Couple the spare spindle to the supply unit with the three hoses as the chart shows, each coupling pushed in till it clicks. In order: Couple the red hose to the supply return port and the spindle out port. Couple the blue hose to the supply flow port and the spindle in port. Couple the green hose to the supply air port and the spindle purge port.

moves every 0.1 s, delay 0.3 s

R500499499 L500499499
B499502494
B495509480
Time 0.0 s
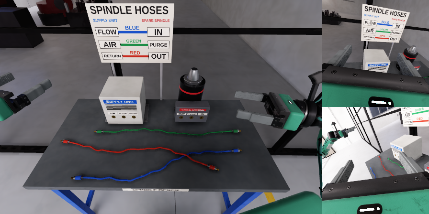C542 R552571330407508537537521590110e618638253 L412557342525507596597503474110e337580224

B490517462
B487524448
L498499495 B485527441
R499499498 B485527441
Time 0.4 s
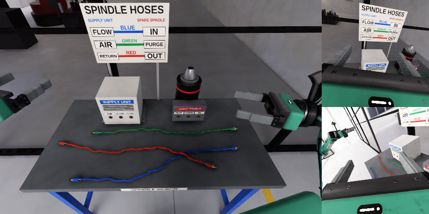C543 R551571330407508537537522590110e618638255 L411557342525508596597503474110e337580221

R500500500 B488523449
B491517463
B495509481
hold
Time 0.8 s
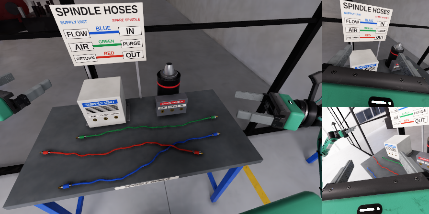C542 R552571330407508537538521590110e619638258 L412557342525507596597503474110e339580222

L503498499
hold
hold
hold
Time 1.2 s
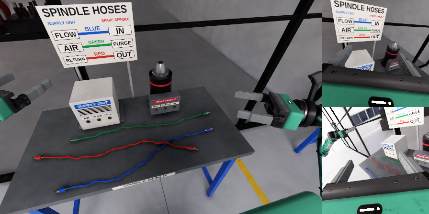C542 R552571331407508537538521590110e619638254 L412557342525507596597503474110e338580224

hold
hold
hold
hold
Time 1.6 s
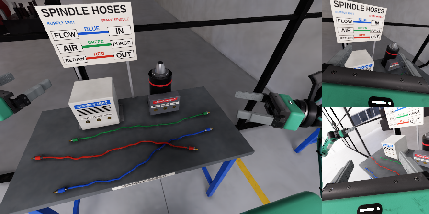C542 R552571330407508537537521590110e618638254 L412557342525507596597503474110e338580224

R502502505497504500500 L498503503499497499500
R503506513494508500500 L495507508498493498500
R504512521491511500500 L491515514497490497500
R504516525489514500500 L487520517496488496500
R503520527488515500500 L484524515495487495500
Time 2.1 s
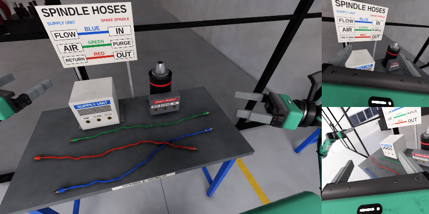C542 R552572332409509540541524588110e619638253 L411558343523508597597502477110e338581225

R501523527489515499500 L482525512496487496500
R500527528489516498500 L480526509496487496500
R500529528489517498500 L480526507496487496500
R499530528489517498500 L479526505495487496500
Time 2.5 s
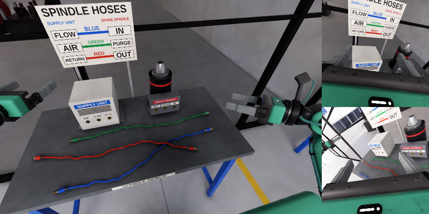C542 R553580343418517555557537573110e621636251 L405567350506513599600495495110e341590232

R498531527489516497497 L479527504495487496497
R498532526490516496500 L479526503496487496500
R498533525490517496494 L480527502496487496494
R498533523490517496500 L480526500496488496500e508516503
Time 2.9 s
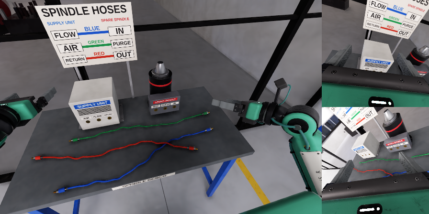C542 R553592356434529569573545551110e623635253 L396579354488520597598490514110e344597235

R497532522491517496493 L479527499495488495494
R497531521491517496500 L479526499495487495500
R497531519491517496494 L479527498496487496494
R497530517492516496500 L480527498496487496500
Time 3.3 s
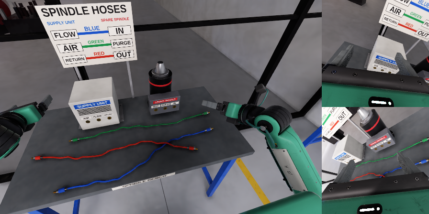C542 R553607367454543578585547525094e617638260 L387590355472528592593485532095e347603236

R497527515492516496494 L481526497496487496493
R497519510494512497500e484504515 L486519497497491497500
R497511506496508498500e509491515 L491512498498494498500
R497506504498506498500e543466525 L493507498498495499500
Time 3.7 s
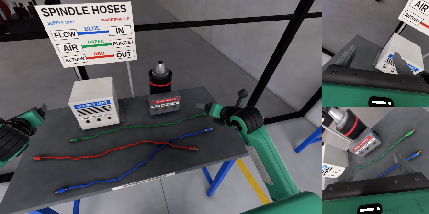C542 R552619374473554580590544500088e605645267 L379601355459535584586483549089e350608236

R498507503498505498500e566442535 L495507498498496499500
R499509502497505499500e562431540 L495508499499496499500
R500510502497506499494e547431540 L494509499499496499494
R500510503496507499500e532432543 L492511498498495498500
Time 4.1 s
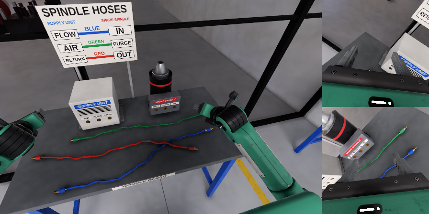C542 R550626378488560579590540484082e610640275 L374609355451540577579482559082e352611237

R501511503496508498500e516446539 L490513497498494498500
R501512503496509498500e502467531 L490514497498493498500
R499513502495509498493e491485526 L490515497497493498494
R497515502494512497500e481497527 L487519496497491497500
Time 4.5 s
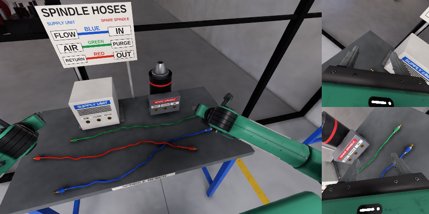C542 R549631380498563577589537472076e630612292 L371613354447543573574482565076e352612238

R495518502494515496494e473507527 L483525496496488496493
R494519501494517496500e468513525 L481528496496487496500
R494518498493518496494e467514523 L483528497496487496494
R494517495493518496500e468507524 L484528496496487496500
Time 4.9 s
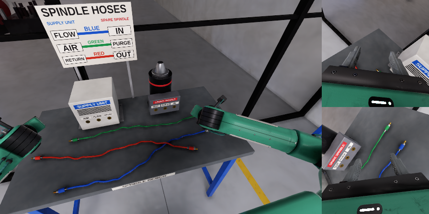C542 R549637382513569572584531455063e628603304 L365621353440548564564482574063e354615239

R495516493494518496493e470500525 L484528496495487496494
R495515492495518496500e472496524 L484528496495488496500
R495515490495518496500e472496523 L485528497496488495497
R495515488495518497500e473495521 L486529497496487496500
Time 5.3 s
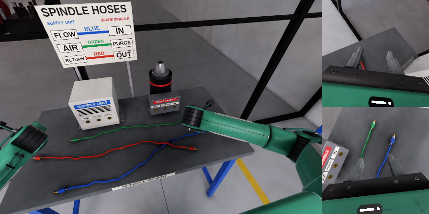C543 R547645381532573560573522435057e616607314 L359632353433555550550484585057e359619242

R495515485495518497500e474495518 L488529497496487496500
R495515483495519497500e475493517 L488529498496487496500
R495516481495519497503e476484521 L489529499496487496500
R496516480495518497500e479479521 L491530500495488496500
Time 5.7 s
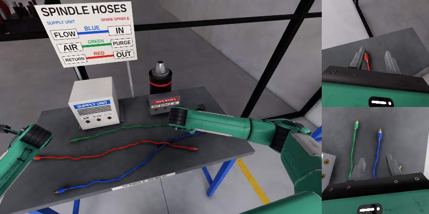C543 R544652376552575541551512415050e605605324 L351647352428563531530488595048e363623246

R497516479496518498495e479483517 L492529501495488496500
R497520478496518498500e480493511 L494527502496487496500
R497522480497515499500e482502506 L496525502496487496500
R498522489498508500500e487507501 L498518501497490496500
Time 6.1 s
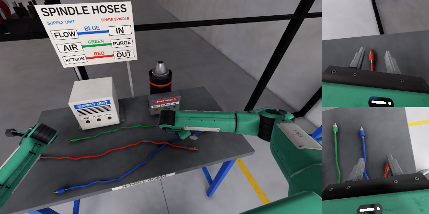C543 R542660368564574520526504403053e595599332 L346660352428569512511494599048e370627252

R499519496499503500500 L500511500498493497500
R500510498 L501504500499496499500
R500502499
hold
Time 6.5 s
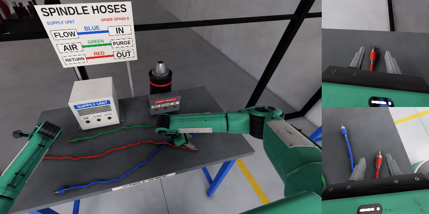C543 R541669362568573506509500400048e589599334 L344670353432573496494499600048e376628261

hold
L501499499
hold
L501498498
L502498498
L501498498
hold
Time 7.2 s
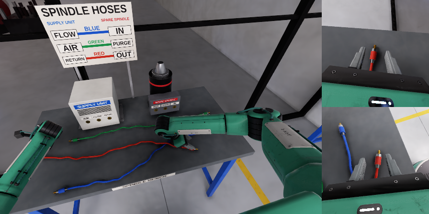C543 R541671362568573506508500400048e588600334 L345671353432573494491500600048e378628263

hold
R501501498500500500494 L500501499500500500492
R505510498500501500500 L498510499500501500500
R509520498500502500500 L497519499
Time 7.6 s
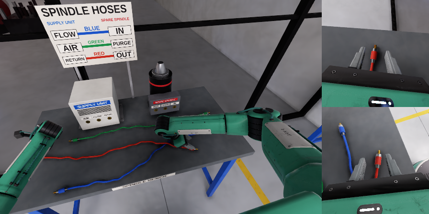C543 R541671362568573506508500400048e588600334 L345671353432573494491500600048e377628263

R508522498500503500500 L498521499500502500500
R505519498500503501500 L499517500
R502514498 L499512499
R501509499 L500507499
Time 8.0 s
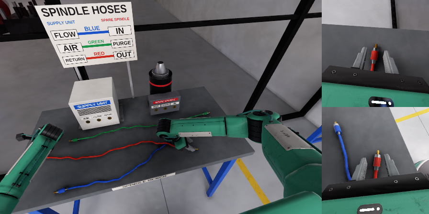C543 R543677362568573504506500400042e588602333 L344677353432573495492500600040e378629263

R500504500 L500503499
hold
hold
R500500499500500500460 L500499499500500500460
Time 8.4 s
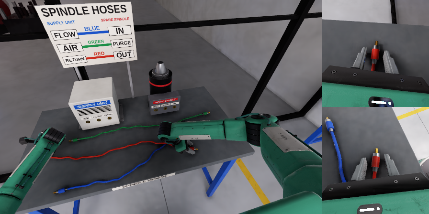C543 R544682362568574503504500400042e587605332 L343682353432573496494500600040e380630262

R500500499500500500460
R500500499501500500460
R501500499501500500478
R502499499 L501498499
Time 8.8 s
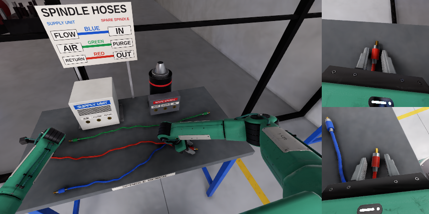C543 R544682362568573502504499400032e587605332 L343682353432573496494500600019e380630263

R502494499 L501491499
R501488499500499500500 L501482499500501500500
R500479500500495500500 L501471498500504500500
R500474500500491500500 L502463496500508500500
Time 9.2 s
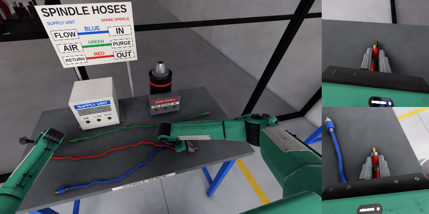C543 R544682362568573503504500400016e587605332 L343681353432573496494500600016e380630262

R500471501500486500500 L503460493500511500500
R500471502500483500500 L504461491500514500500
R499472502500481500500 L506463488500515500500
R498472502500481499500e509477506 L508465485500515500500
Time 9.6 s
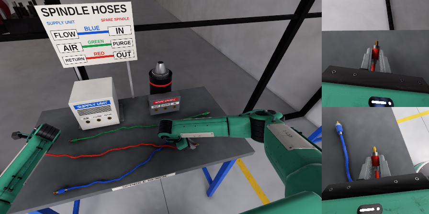C543 R544673362567574509514500401019e590601333 L344669352432573502502500600016e375628259

R498472502500481499500e507469509 L509469480500515500500
R498472502500482500500e507467508 L510472476500515499500
R497472502500482500500 L512476472500515499500
R496472501500481500500 L514480470500515500500
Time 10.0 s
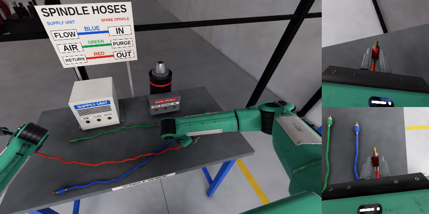C543 R543661363562573528541500409016e595593335 L347653347434573517524500597016e365624248

R494472501500481500500e507470504 L515486468500515500500e484486461
R493473501500482500500e505468504 L515490468499514500500
R492479501500484499500e504478502 L512494473499512500500
R493487500500488499500e503487501 L509496480500510500500
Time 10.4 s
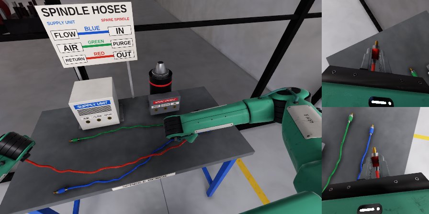C543 R541650364552574544564500424016e600581337 L352644335439573531545499589016e356618233

R496493500500493500500 L505498490500506500500
R499497500
hold
L501499499
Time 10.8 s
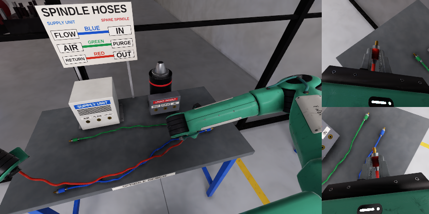C542 R537642365542573554579500439016e602570338 L356641325445573541560500580016e350611219

hold
hold
hold
hold
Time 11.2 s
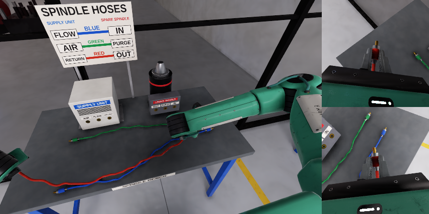C543 R537642365541574554580500439016e602570338 L356642325446573541560500580016e349610217

hold
hold
hold
hold
hold
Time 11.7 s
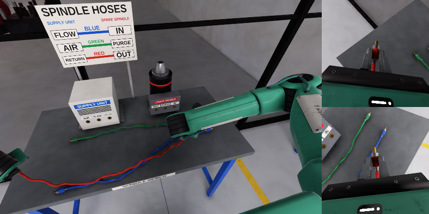C542 R537642365541574554580500439016e602570338 L356642325445573541560500580016e349610217

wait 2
R500500499 L502499500500501500500
R495501501499497500500 L510500504500503500500
R489504503498493501500 L521502509500505500500
R481507506497490501500 L534504515500508500500
R476510508497488501500 L544505521500510500500
R474511509497487501500 L547507524500510500500
R475512511497486501500 L548508525500510499500
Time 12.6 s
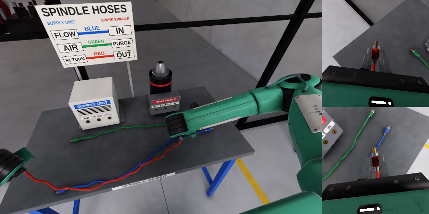C542 R534643367537575555583499445016e601570338 L362643328448573543564500577016e351612220

R476512512496486501500 L547507524500511499500
R476512512496487501500e488500505 L546507525501511500500e523520528
R477512514496487501500e489500504 L546509527501510500500
R478511516497487501500e491502503 L546510528500510500500
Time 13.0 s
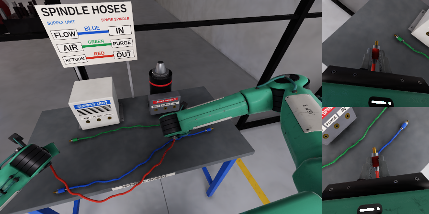C543 R524648371527577557591498459016e595571340 L380646336454574549573500568016e357621230

R480512517497487501500e491502503 L544510529500511500500
R480512518496486501500e491501503 L542511529500511499500
R482511519496486501500e493501502 L540511531500510499500
R483511519497487502500e492502502 L538512533500510500500
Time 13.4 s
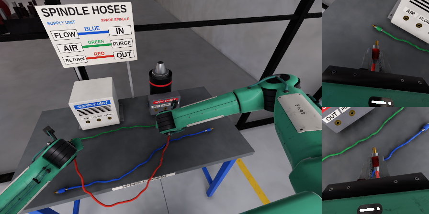C543 R514654377516581556597497478016e591572342 L399650347462573556583500556016e368629243

R485511520497487501500 L536514536500511500500
R486510522496487501500 L532515539500511499500
R487509523496487501500 L525515542500510499500
R489508523497487501500 L518515543500510500500
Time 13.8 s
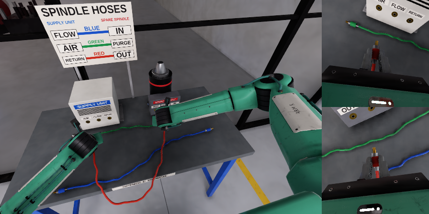C543 R505660387502585553600498500016e587572343 L419656363472574562591501541016e378633255

R491506523498489501500 L510513543501509500500
R492503521498492501500e488499503 L502510539501507499500
R494501516 L497506530
R496499510500498500500 L496502520
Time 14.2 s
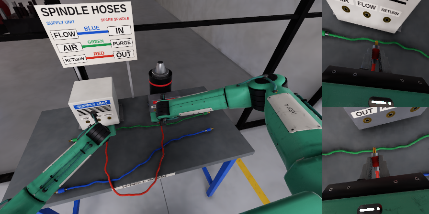C543 R500664396492587548598499518016e583573344 L429662379481574564596501528016e386632267

R499499504 L496500509500500500500
R500498500
hold
hold
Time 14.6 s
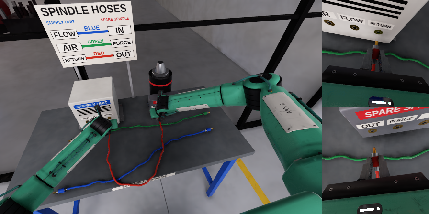C543 R498666404488588546597500526016e580573344 L429666393485574566598500522016e391629275

L500499499
hold
hold
L499499499
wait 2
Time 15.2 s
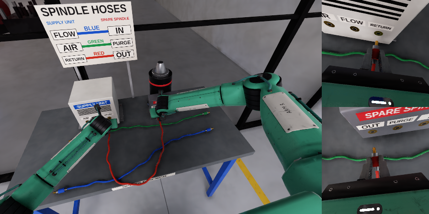C543 R498666404488588546597500525016e580573345 L429666393485574566598500522016e391629276

hold
R499500507 L500498502500501500500
R497501515 L500498505
R496501516 L499499506500501500500
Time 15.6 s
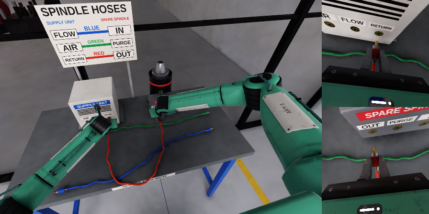C543 R498666404488588546597500525016e580573345 L429666393485574566598500522016e391628276

R496500513 L499500505
R498498510 L499499504
R498498506 L499498505
R499498505 L498498506
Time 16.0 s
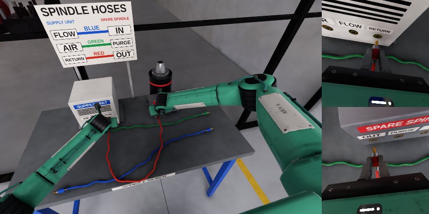C543 R497666409488588546597500525016e577574345 L428666395486574566598500521016e391628277

R499499506 L498498506
R498499506 L499499506
R498499506 L498499506
R498498507 L498498507
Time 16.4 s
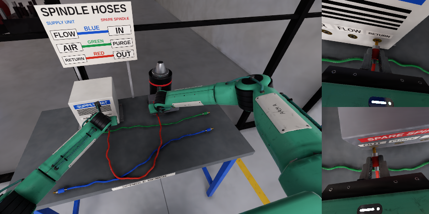C543 R496666414488588546597500525016e574575346 L428666399486574566598500521016e392627279

R497498509 L497499509
R497498509 L497499508
R497499509 L497499509
hold
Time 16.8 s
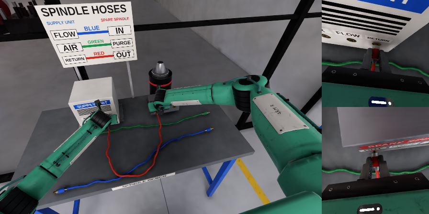C543 R496667416488588546597500526016e572576346 L427666401486574566598500521016e393626282

hold
R499498501 L499498501
R500498497e502497500 L500498497
R501498496501500501500e501497501 L500498496
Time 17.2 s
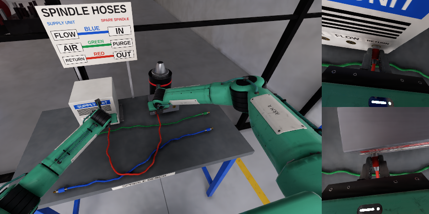C542 R495667419488588545597500525016e570576347 L427666403486575565598500521016e394625284

hold
L500498497
hold
R500498497500500500518 L500498497500500500518
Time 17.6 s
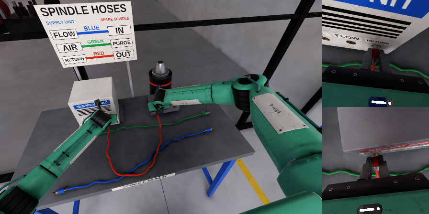C543 R496666417488588546597500525016e572575345 L427666401486574566598500521016e394625281

hold
hold
hold
R501499499 L500499499
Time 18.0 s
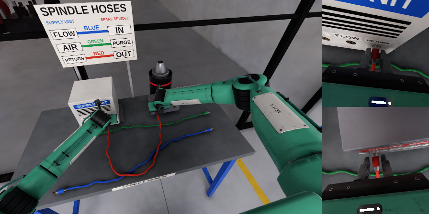C543 R495666416488588546597501525034e572575346 L427666401486574566598500520032e394625281

R503495495 L500494494
R507489491500501500500 L499488486500499500500
R516485488501505499500 L496485476501495500500e493506487
R524484487502509499500 L492484468501490500500e494509483
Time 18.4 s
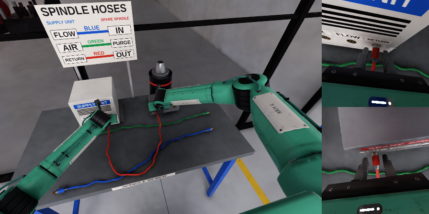C543 R496666416488588546597501525034e572575346 L427665401486574566598500520034e393625281

R529487487502513499500 L488487464500485500500
R532491488502516499500 L486490463500482500500
R533493490503518498500 L485494463500481500500
R533495490503519498500 L485495462500480500500
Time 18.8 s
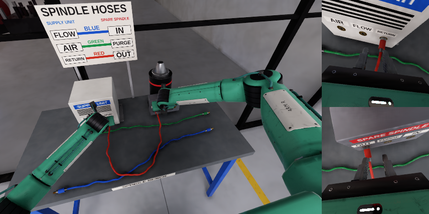C543 R503661412493587549599499516034e579571345 L424660390480573565595500530034e390628275

R533496490503518499500 L484496462499480500500
R534497491503518499503e513498496 L484497462499480500503
R535498491502518498500 L484499461500480501500
R534499491502518498500 L484500461500480501500
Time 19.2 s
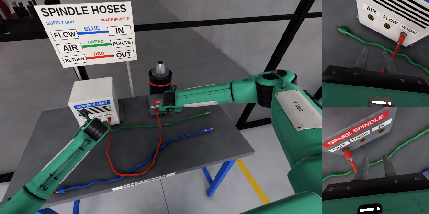C543 R517658407508585552599497489034e587569343 L418657375463574557583499555034e387632268

R534500491503518498500 L484500461500480500500
R534500491503518498504 L484501461500480500504
R534501491503518498500 L484502461499480500500
R534502491503518498500e507502497 L484503461499481501500e505510484
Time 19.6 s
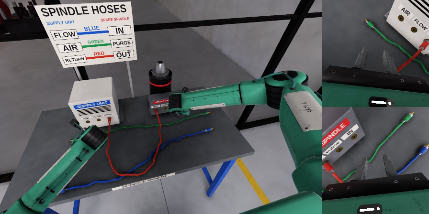C543 R532658403524583551593496463037e594569341 L410657359448574544564499577037e387636261

R534504491502518498500 L484504461500480501500
R533505492502518499504 L485506461500480500504e513515480
R532506492503517499500 L486506464500481500500e543530472
R531507492503517498500 L487508464499482500500e563537469
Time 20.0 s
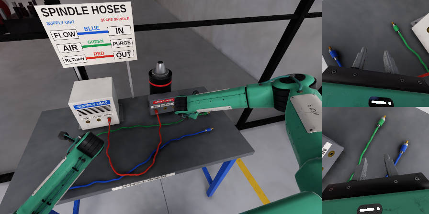C543 R547659400539580546580496440041e598570339 L403658343438574527540500592041e387640254

R531509491502517498500 L487511462499481500500e560529472
R529512491502517499503 L486513463499481501503e549519477
R526514493503518499500 L487517466499480501500e541513482
R521516494503518498500 L490520471500481501500e533508489
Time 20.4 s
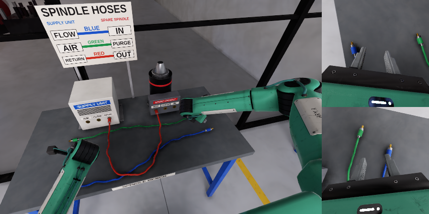C543 R560662396552577537562497421045e602572337 L397661328434574509514499599045e402651242

R514516495502516498500 L494518479500483501500e528505496
R506512496502512499500 L497515488500486501500e526503504
R502506497502507499500 L499509495500492500500e518501506
L500503498500497500500e508500504
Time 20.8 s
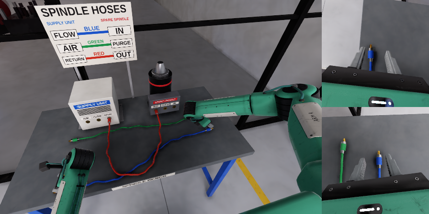C543 R571669393562575525539499408048e603577336 L391668315433574490485500599048e419657233

hold
R499498499500500500500
R499499499
R499499499
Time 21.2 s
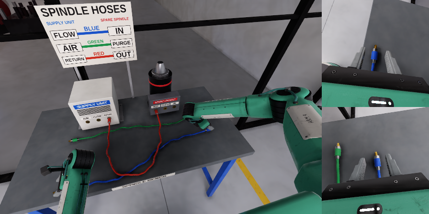C543 R572672393564574521530500405048e600580336 L391671313434574483475500597048e427658233

hold
R498498499 L499500499
hold
hold
hold
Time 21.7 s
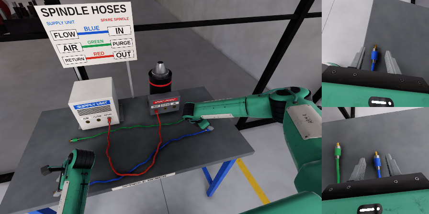C543 R572672393564574521530500405048e600580336 L391671313434573483475500597048e427658233

R502510499500500500492 L498509499500500500492e509501501
R505520499 L496519499e519502500
R504522500 L496521499500499500500e523501500
R502517500 L498516500e522500502
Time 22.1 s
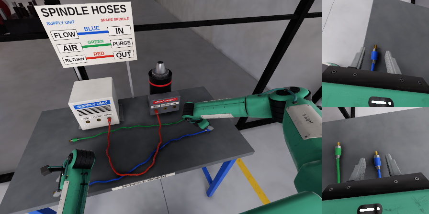C543 R572672393564574521530500405046e600580336 L391672313434573483475500597044e427658233

R500512499 L500511500e518499502
R500507499 L500508499e513500502
L499504498e506500502
hold
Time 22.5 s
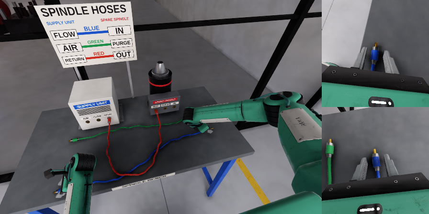C543 R573681393564574520530500405040e598585336 L390680313435574482474500597040e435658232

R499499499
R499499499500499500460 L500500499500500500460
hold
hold
hold
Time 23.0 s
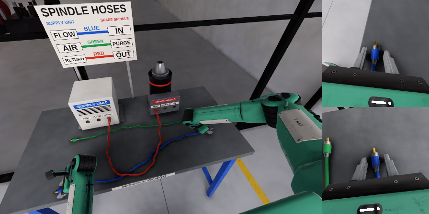C543 R573682393564574521530500405040e597586336 L390681313434573483474500597040e439658232

hold
hold
hold
hold
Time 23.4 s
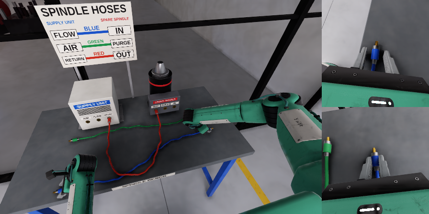C543 R573682393564574521531500405016e597586336 L390681313434573482474500597040e439658232

R500498499 L499499499
R500493499 L499494499e508499505
R499486499 L499486500e515498507
R498478499500497500500 L500477502500504500500e509498506
R498472500500492500500 L500471504500509500500e501499503
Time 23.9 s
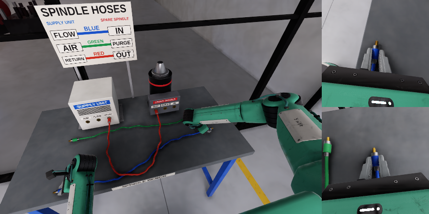C543 R573682393564574521531500405016e597586336 L390681313434573482474500597016e439658232

R496469502500488500500 L500469507500513500500e506499503
R494469503500486500500 L501470511500515500500e507499505
R492470504500485499500 L503471515500517500500e499499506
R490471505500485499500 L504472519501517500500
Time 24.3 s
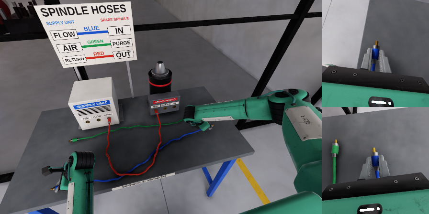C543 R573676393563574523535500406016e601581335 L390674314434573485478500598016e443658234

R487473506500485500500 L504476521501517500500
R485474507500485500500 L504479523500517500500
R487480506501487500500 L504484520500514500500
R489486505501490500500 L503489515500511500500
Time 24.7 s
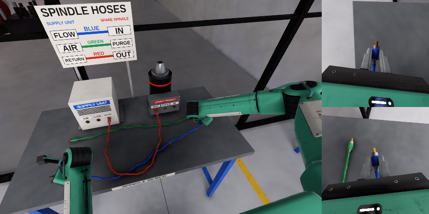C543 R569662396556574538556500417016e606573334 L391660321432574503504500600016e443658236

R494493502500494500500 L502494507500506500500
L500498501
hold
hold
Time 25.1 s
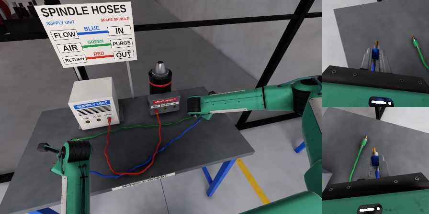C543 R564654399548573548571500429016e609568333 L394653330434573517525501597016e439657239

hold
hold
L499499498
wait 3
R494498500500496500500 L503500505501505499500
R488498501500491500500 L507500513500510499500
R481499503500487500500e495498503 L512500522500514500500
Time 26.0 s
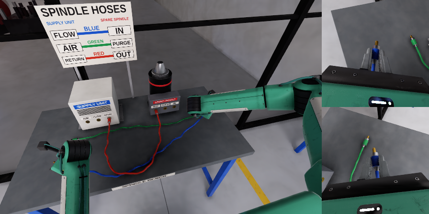C543 R564653399547574549572500430016e610568333 L394653330434573518527501596016e438657239

R477500504500485500500e494496504 L515500529500516500500
R475500504500484500500 L517501532500517499500
R475501504500484500500 L517502532501518499500
R474501505500484500500 L516503532501518500500
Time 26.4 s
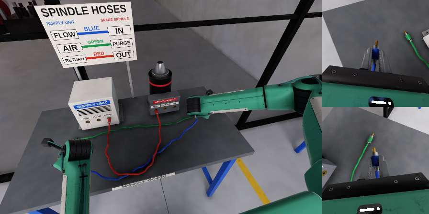C543 R559654400541574554579500439016e609568334 L397653336437573526538501592016e437657240

R475502505501484500500 L515504531501518500500
R475504505501484501500 L515506532500518499500e492496512
R476506505500484501500 L513506532500518499500e491495513
R477507505500484500500 L512507532500518499500e488495513
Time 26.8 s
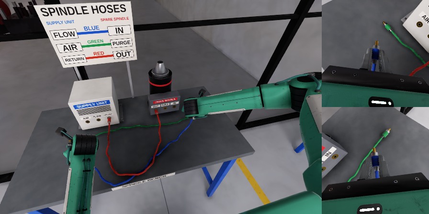C543 R549654403528574561591500459016e607567335 L404654350446573541560500580016e434656244

R477508505500484500500 L511509532501518500500e486495513
R478510506500484500500 L509510532501518500500e485494514
R480511507500483500500 L506511532500518499500e481492515
R482512508500483500500 L503511531500518499500e467489517
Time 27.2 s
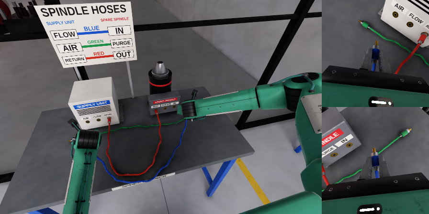C543 R539657406512574567598500482016e604568336 L411658364459574553579500561016e429654250

R485512510500484500500 L502510531501518499500e456485518
R488511512500487500500 L498509529501515499500e457482519
R491509512500490500500 L495506526500512499500e465481520
R494505509500494500500 L495503520500507500500e477484518
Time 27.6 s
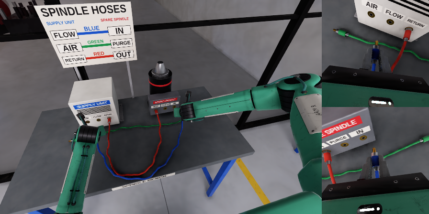C543 R530663410495574567600500507016e601570337 L415663378474574562592500538016e421651256

R497501507 L496500513e487488514
R499499503 L499499505e494494508
hold
hold
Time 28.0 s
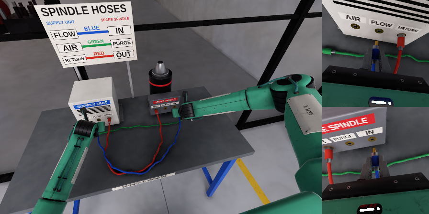C543 R527667415485574566598500522016e598571339 L414666389485574566598500522016e407644263

hold
hold
hold
L500498500
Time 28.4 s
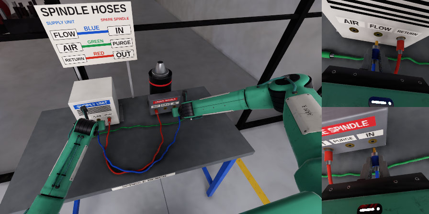C543 R526667416485574566598500522016e598571339 L414666391485574566598500522016e405643265

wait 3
L500499499
hold
R499498502 L499499502
R498498507500499500500 L498499506500501500500
R497498509 L498499508
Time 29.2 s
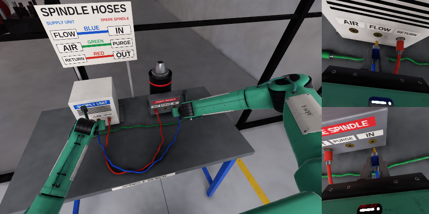C543 R526667416485574566598500522016e598571339 L414666391485574566598500522016e405643265

R497499508500499500500e490498504 L498499507
R497498507e490499504 L498498507
R498497507e490499504 L498498507
R497498507 L498498508
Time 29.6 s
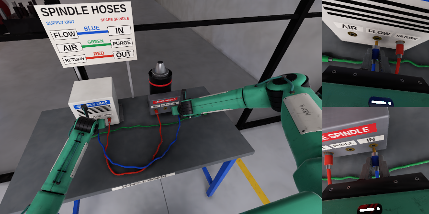C543 R526667419484574565597500523016e596571340 L413666394486574566598500521016e405642267

R497499510 L498499510
R497499510 L498499510
R497499509 L498499509
R497499509 L498499509501501500500
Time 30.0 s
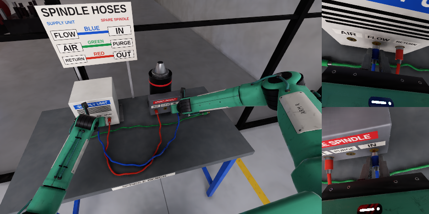C542 R525667422484574565597500523016e593570341 L413666397486574566598500521016e405640271

R498499507
R499499502 L500499502
R500499498 L501499498
R501499496 L501499496
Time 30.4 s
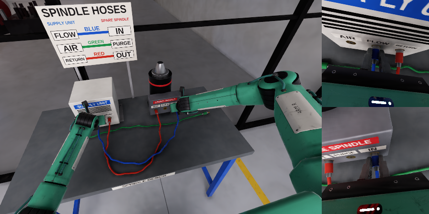C542 R524667425485575565597500523016e590570343 L412666400486575565598501521016e405638274

hold
L501499497
hold
R500498497500500500518 L501499497500500499518
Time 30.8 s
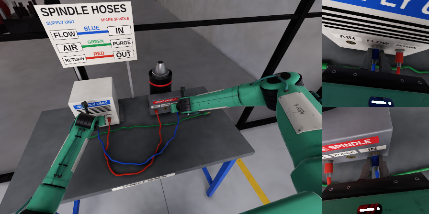C543 R525667424484574565597500523016e592571341 L412666399486574566598500521016e405639271

hold
hold
hold
hold
R501497498 L500497498
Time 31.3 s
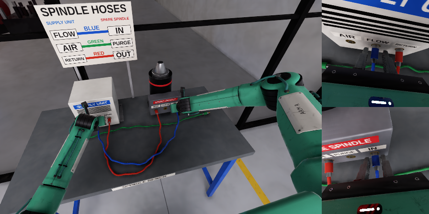C543 R525667423484574565597500523027e593571341 L413666398486574566598500521034e405639270

R502492495 L500494496
R507487493500503500500e505491499 L498490492500496500500
R511484493500508500500e505490499 L496486489500492500500
R516484495500513500500 L493486488500487500500e511503502
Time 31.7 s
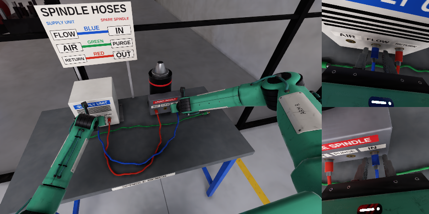C543 R525667423484574565597500523034e593570341 L413666398487574566598500520034e405639271

R520486498500517500500 L490487489500483500500e514503504
R523489500500518500500 L488489489500481500500e513501506
R524492501500518500500 L485491488499480500500e511500506
R525494502500519500500 L483493488499480500500e511499507
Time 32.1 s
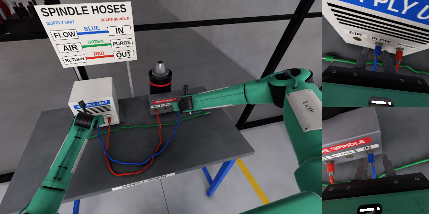C543 R529661421491574567599500513034e597567340 L411661395479574564595499531034e407641270

R524495502500519499506 L482495488500481500503
R524497503500519499500 L482497489500481500500
R524498503500519500500 L482499489500481500500
R524500504500519500500 L482500490500480500500
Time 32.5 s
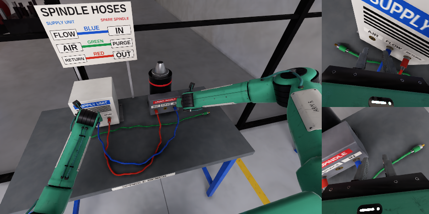C543 R538658421507574567599501489034e598566339 L406658391465575556584499554034e411641271

R524500504500519500500 L482501490500480500504
R524501504500519500500 L482502490500481500500
R523502503500518500503e489506504 L482504490500481500500
R522504503501518499500e485505505 L483506491499481500500
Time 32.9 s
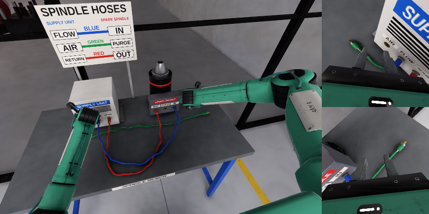C543 R550657423528574561591500458040e597568340 L397657386449575542563499578037e414641273

R522504504501519499500e485510504 L484507491499481500504
R521507504500519500500e483513504 L486509491500481500500
R521509503500519500504 L487510492500481500500
R519510503500518500500 L489512492500480499500
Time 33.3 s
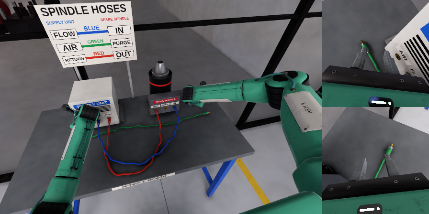C543 R561659425544574551576500435043e594569341 L389659383439575526538499592041e417638278

R517512502500518500500 L491514493500480499503
R513514501500519500500 L493514494500481500500
R510515499500519500500 L495513495500482500500
R505512497501516500500 L498511495500484500500
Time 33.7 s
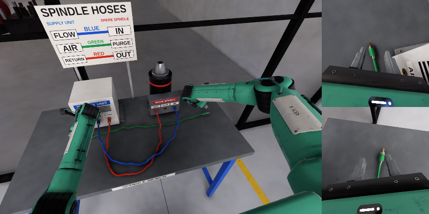C543 R570664427556574537555500417047e588575342 L384664380435576507510500599045e420634283

R503509496500513499500 L499506495500486500500
R501504497500508500500 L501502496500491500500
hold
R500498498
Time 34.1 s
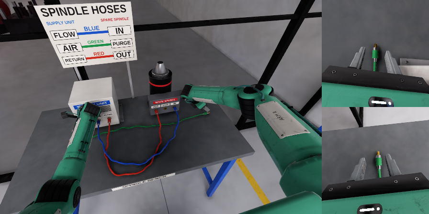C543 R575670427564574521531500405047e577583343 L381671378435576489483500599048e422628290

hold
hold
L499500499
R500501498500500499493 L498503499500500500492
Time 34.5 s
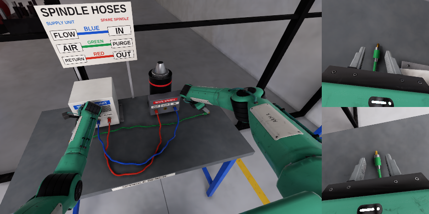C543 R575672427565574516524500403047e574585343 L382671377436575484475500597048e423626293

R503511499 L495511500
R505520499 L493519500500501500500
R504521498 L494520500500501501500
R501516498 L497515499500501501500
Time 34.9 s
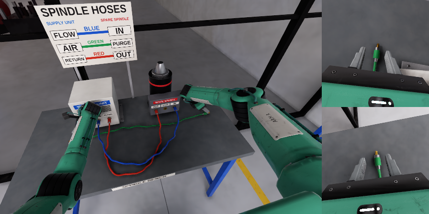C543 R575672427566574516524500403040e573586343 L381672377436575484475500597040e423625293

R500510498 L499510498
R500506498 L500507498
hold
hold
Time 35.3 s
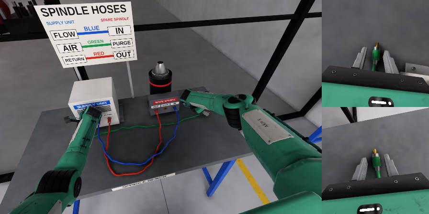C543 R577681427566573516524500403040e568592342 L379680378435575484476500597040e423623294

hold
R500499498500500500460 L500501498500500500460
hold
hold
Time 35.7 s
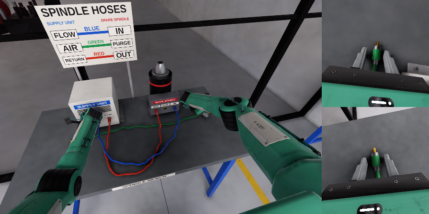C543 R577683427566573516524500403041e566594341 L379682378435575484477500597040e423623295

hold
R499496498 L499499498
R499490498 L499496498
R500482498501498500500 L499490498501502499500
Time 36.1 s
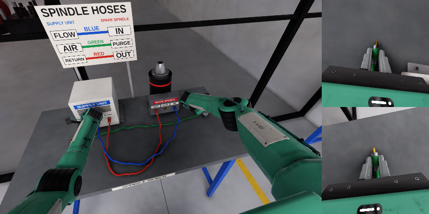C543 R577683427566574516524500403017e565595342 L379682378435574484477500597016e423623296

R499472496501495500500 L500483498500505500500
R497467493500491500500 L501478497500509500500
R495465492499488500500 L502477498500513500500
R493467491499485500500 L502479497500516500500
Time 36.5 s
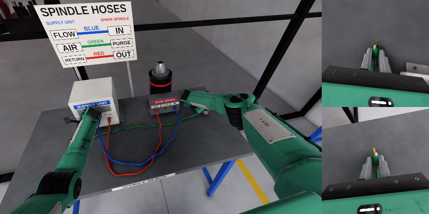C543 R577678426566573518526500403016e570591341 L379680378435575486479500598016e422624293

R490470488500484500500 L502480496500516500500e497518481
R488472484500484500500e527475496 L504481495500516500500
R486475481500484500500 L506482494500516500500
R485478481500485500500 L507484493500516500500
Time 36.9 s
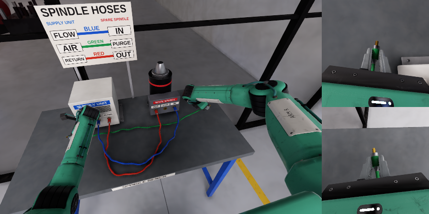C543 R574664424561573530544500410016e586578342 L380670377434575499499500600016e420632286

R487485484500487500500 L506488493500514500500
R490490488500490500500 L504492494500510500500
hold
L501499499500501500500
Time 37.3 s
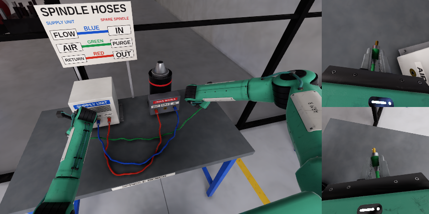C543 R569655418553573542562500421016e598568339 L383663376435575513520500598016e418639277

R500499499499500500500
hold
hold
hold
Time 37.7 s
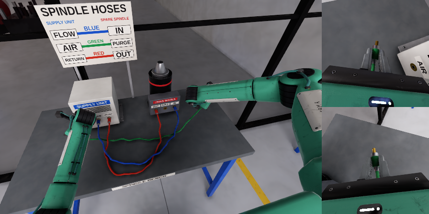C543 R566653415549574547568500427016e601566338 L384662374436575519528500596016e416641273

R492499497500495500500 L502499500501505500500
R483499496500490500500 L505499502501511500500
R474499494500485500500 L508500502500515500500
R467499492500482500500 L510500503500518499500
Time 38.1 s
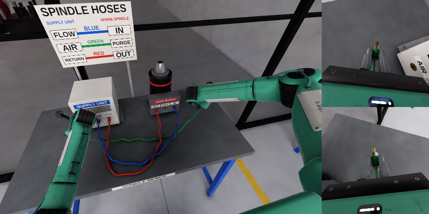C543 R566653415549574547569500428016e601565338 L384661375436575519529500596016e416641273

R464500491500481500500e492497504 L513500504500519499500
R463501491500481500500 L513501504500520500500
R462502492500480501500 L513502504500520500500
R463503491500480501500 L513502505501520500500
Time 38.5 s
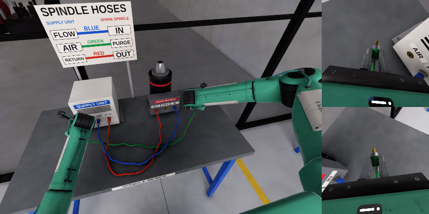C543 R554653413537574556584500445016e601565338 L388662376443575534551500586016e414644268

R464504492500481500500 L513502505501519500500
R463505492500481500500e488501505 L512503506500520499500
R464507492500481500500e488500505 L510504508500520499500
R464509493499481500500e487502505 L507504509500519500500
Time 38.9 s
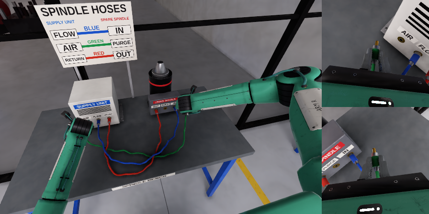C543 R538655410519574565596500472016e599565339 L394663379454574549573500568016e409645263

R465512495499481500500e485508505 L505504510500519500500
R467514497500481501500e484510505 L503503511500519499500
R473517502500484501500 L501502511501517499500
R480517507500487500500 L500500510501513500500e483491505
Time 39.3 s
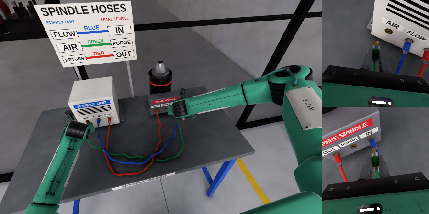C543 R523659408500575567600500500016e595565341 L399665383470574560590500544016e403645260

R487510511500493500500 L499499507500507500500e485490507
R494504510 L499499504e489491506
R498500505
hold
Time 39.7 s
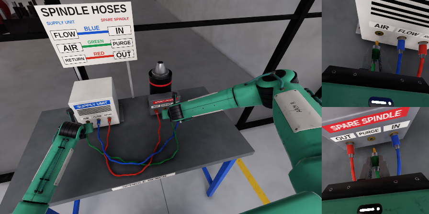C543 R512666411486575565598500521016e589569343 L399666387484574565597500524016e396641260

hold
hold
hold
hold
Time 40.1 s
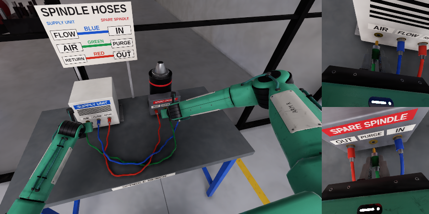C543 R511667413485575565598500522016e587570343 L399666388485574565597500523016e393639261

hold
R501499499
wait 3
R500499503501499500500 L499498503500501500500
R499499507 L499497506499502500500
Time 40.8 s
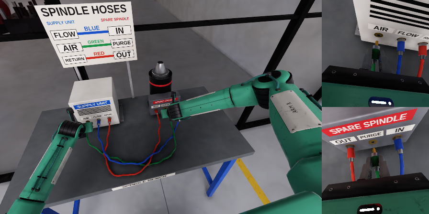C543 R512667413485575565598500522016e587570343 L399666388485574565597500523016e393640261

R498499508500499500500 L499497508
R498499508 L498499507
R498499507 L498499507
R498498507 L498498507
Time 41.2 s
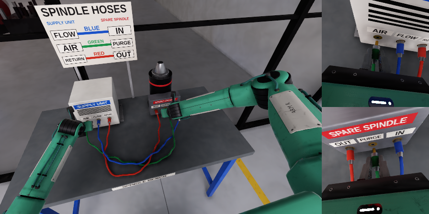C543 R512668415485574565597500523016e586571343 L399666390486575565598500522016e393639263

R498498508 L498498508
R498499510e488500503 L497499510
R498499510501500500500e489501503 L497499510
R498499510e491501502 L498499509
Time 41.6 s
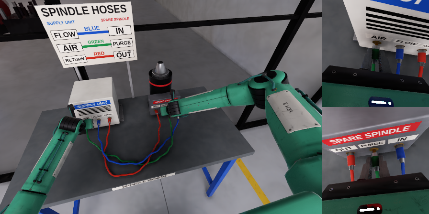C543 R511667418484575565597500523016e584571344 L398666393486575565598500522016e394637266

L498499508
R499499506 L499499504
R500499500 L500499501
R501499497 L501499497
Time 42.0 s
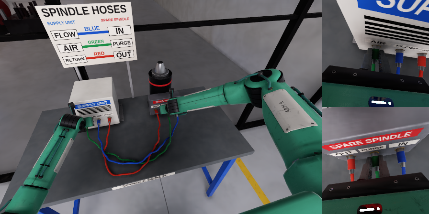C542 R510667422484575564597500523016e581570346 L397666397486576564598500522016e394636270

R502499496 L501498496
hold
hold
R501499497500500500518 L501498497500500500518
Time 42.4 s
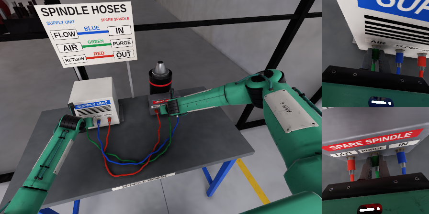C543 R510667421484574565597500523016e582570345 L398666396486575565598500522016e394636268

hold
hold
L500499498
R500498498500500500506 L500499498500500500506
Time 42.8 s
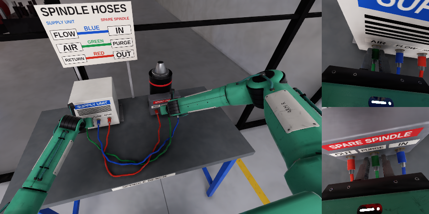C543 R510668420484574565597500523035e583571344 L398666395486575565598500522026e394636267

R502492493 L501492494
R504483486500500500510 L503483487500500500510
R506474477e516481497 L505474477
R508469470500500500510 L507469469500500500510e493505484
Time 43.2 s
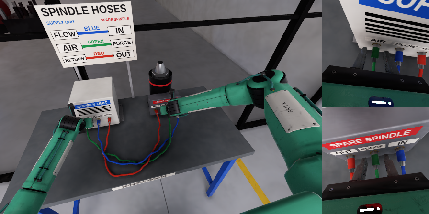C543 R510667420484574565597500523040e583571344 L398665394486575565598500522040e394636267

R509468466 L508468466
R509471464500500499510 L508470464500500500510
R509473463e521484492 L509472464e493499491
R509475463499500500510e520485491 L509475464500500500510e493503483
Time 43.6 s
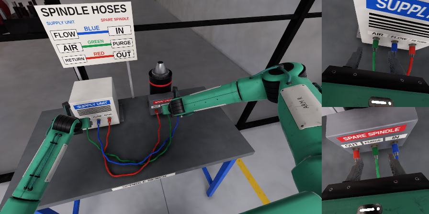C543 R512658411484574565597501523060e591564342 L400656386486575565598500522060e390638261

R508480470e516489493 L507480470e495502486
R505487479e510494495 L505487479
R502494489e504498498 L503494490
Re500500500 L500498497
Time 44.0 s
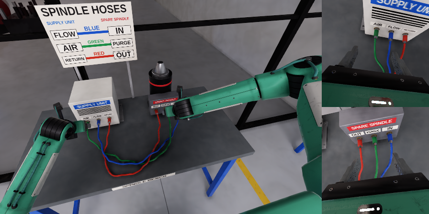C543 R516645395484574565597500524080e601557338 L403643370486574565598500522080e386639253

L499499499
hold
hold
hold
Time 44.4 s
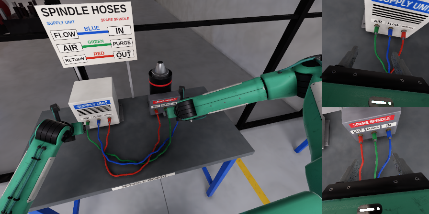C543 R517642391484574565597500523080e604555337 L404641366486575565598500521080e385640251

hold
L500499499
hold
hold
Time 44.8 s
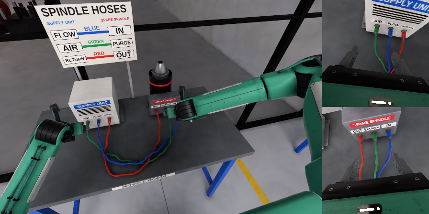C543 R517642391484574565597500523080e604555337 L404641366486575565598500521080e385640251

hold
hold
hold
hold
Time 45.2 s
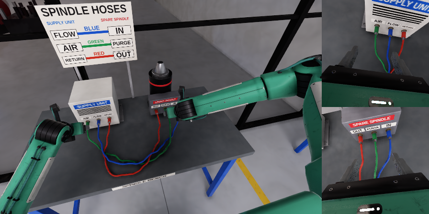C543 R517642391484574565597500523080e604555337 L404641366486575565598500521080e385640251

hold
hold
hold
hold
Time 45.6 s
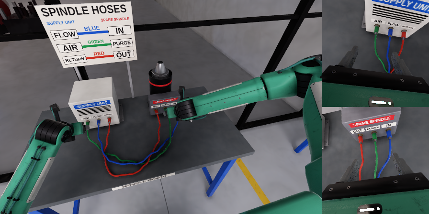C543 R517642391484574565597500523080e604555337 L404641366486575565598500521080e385640251

done
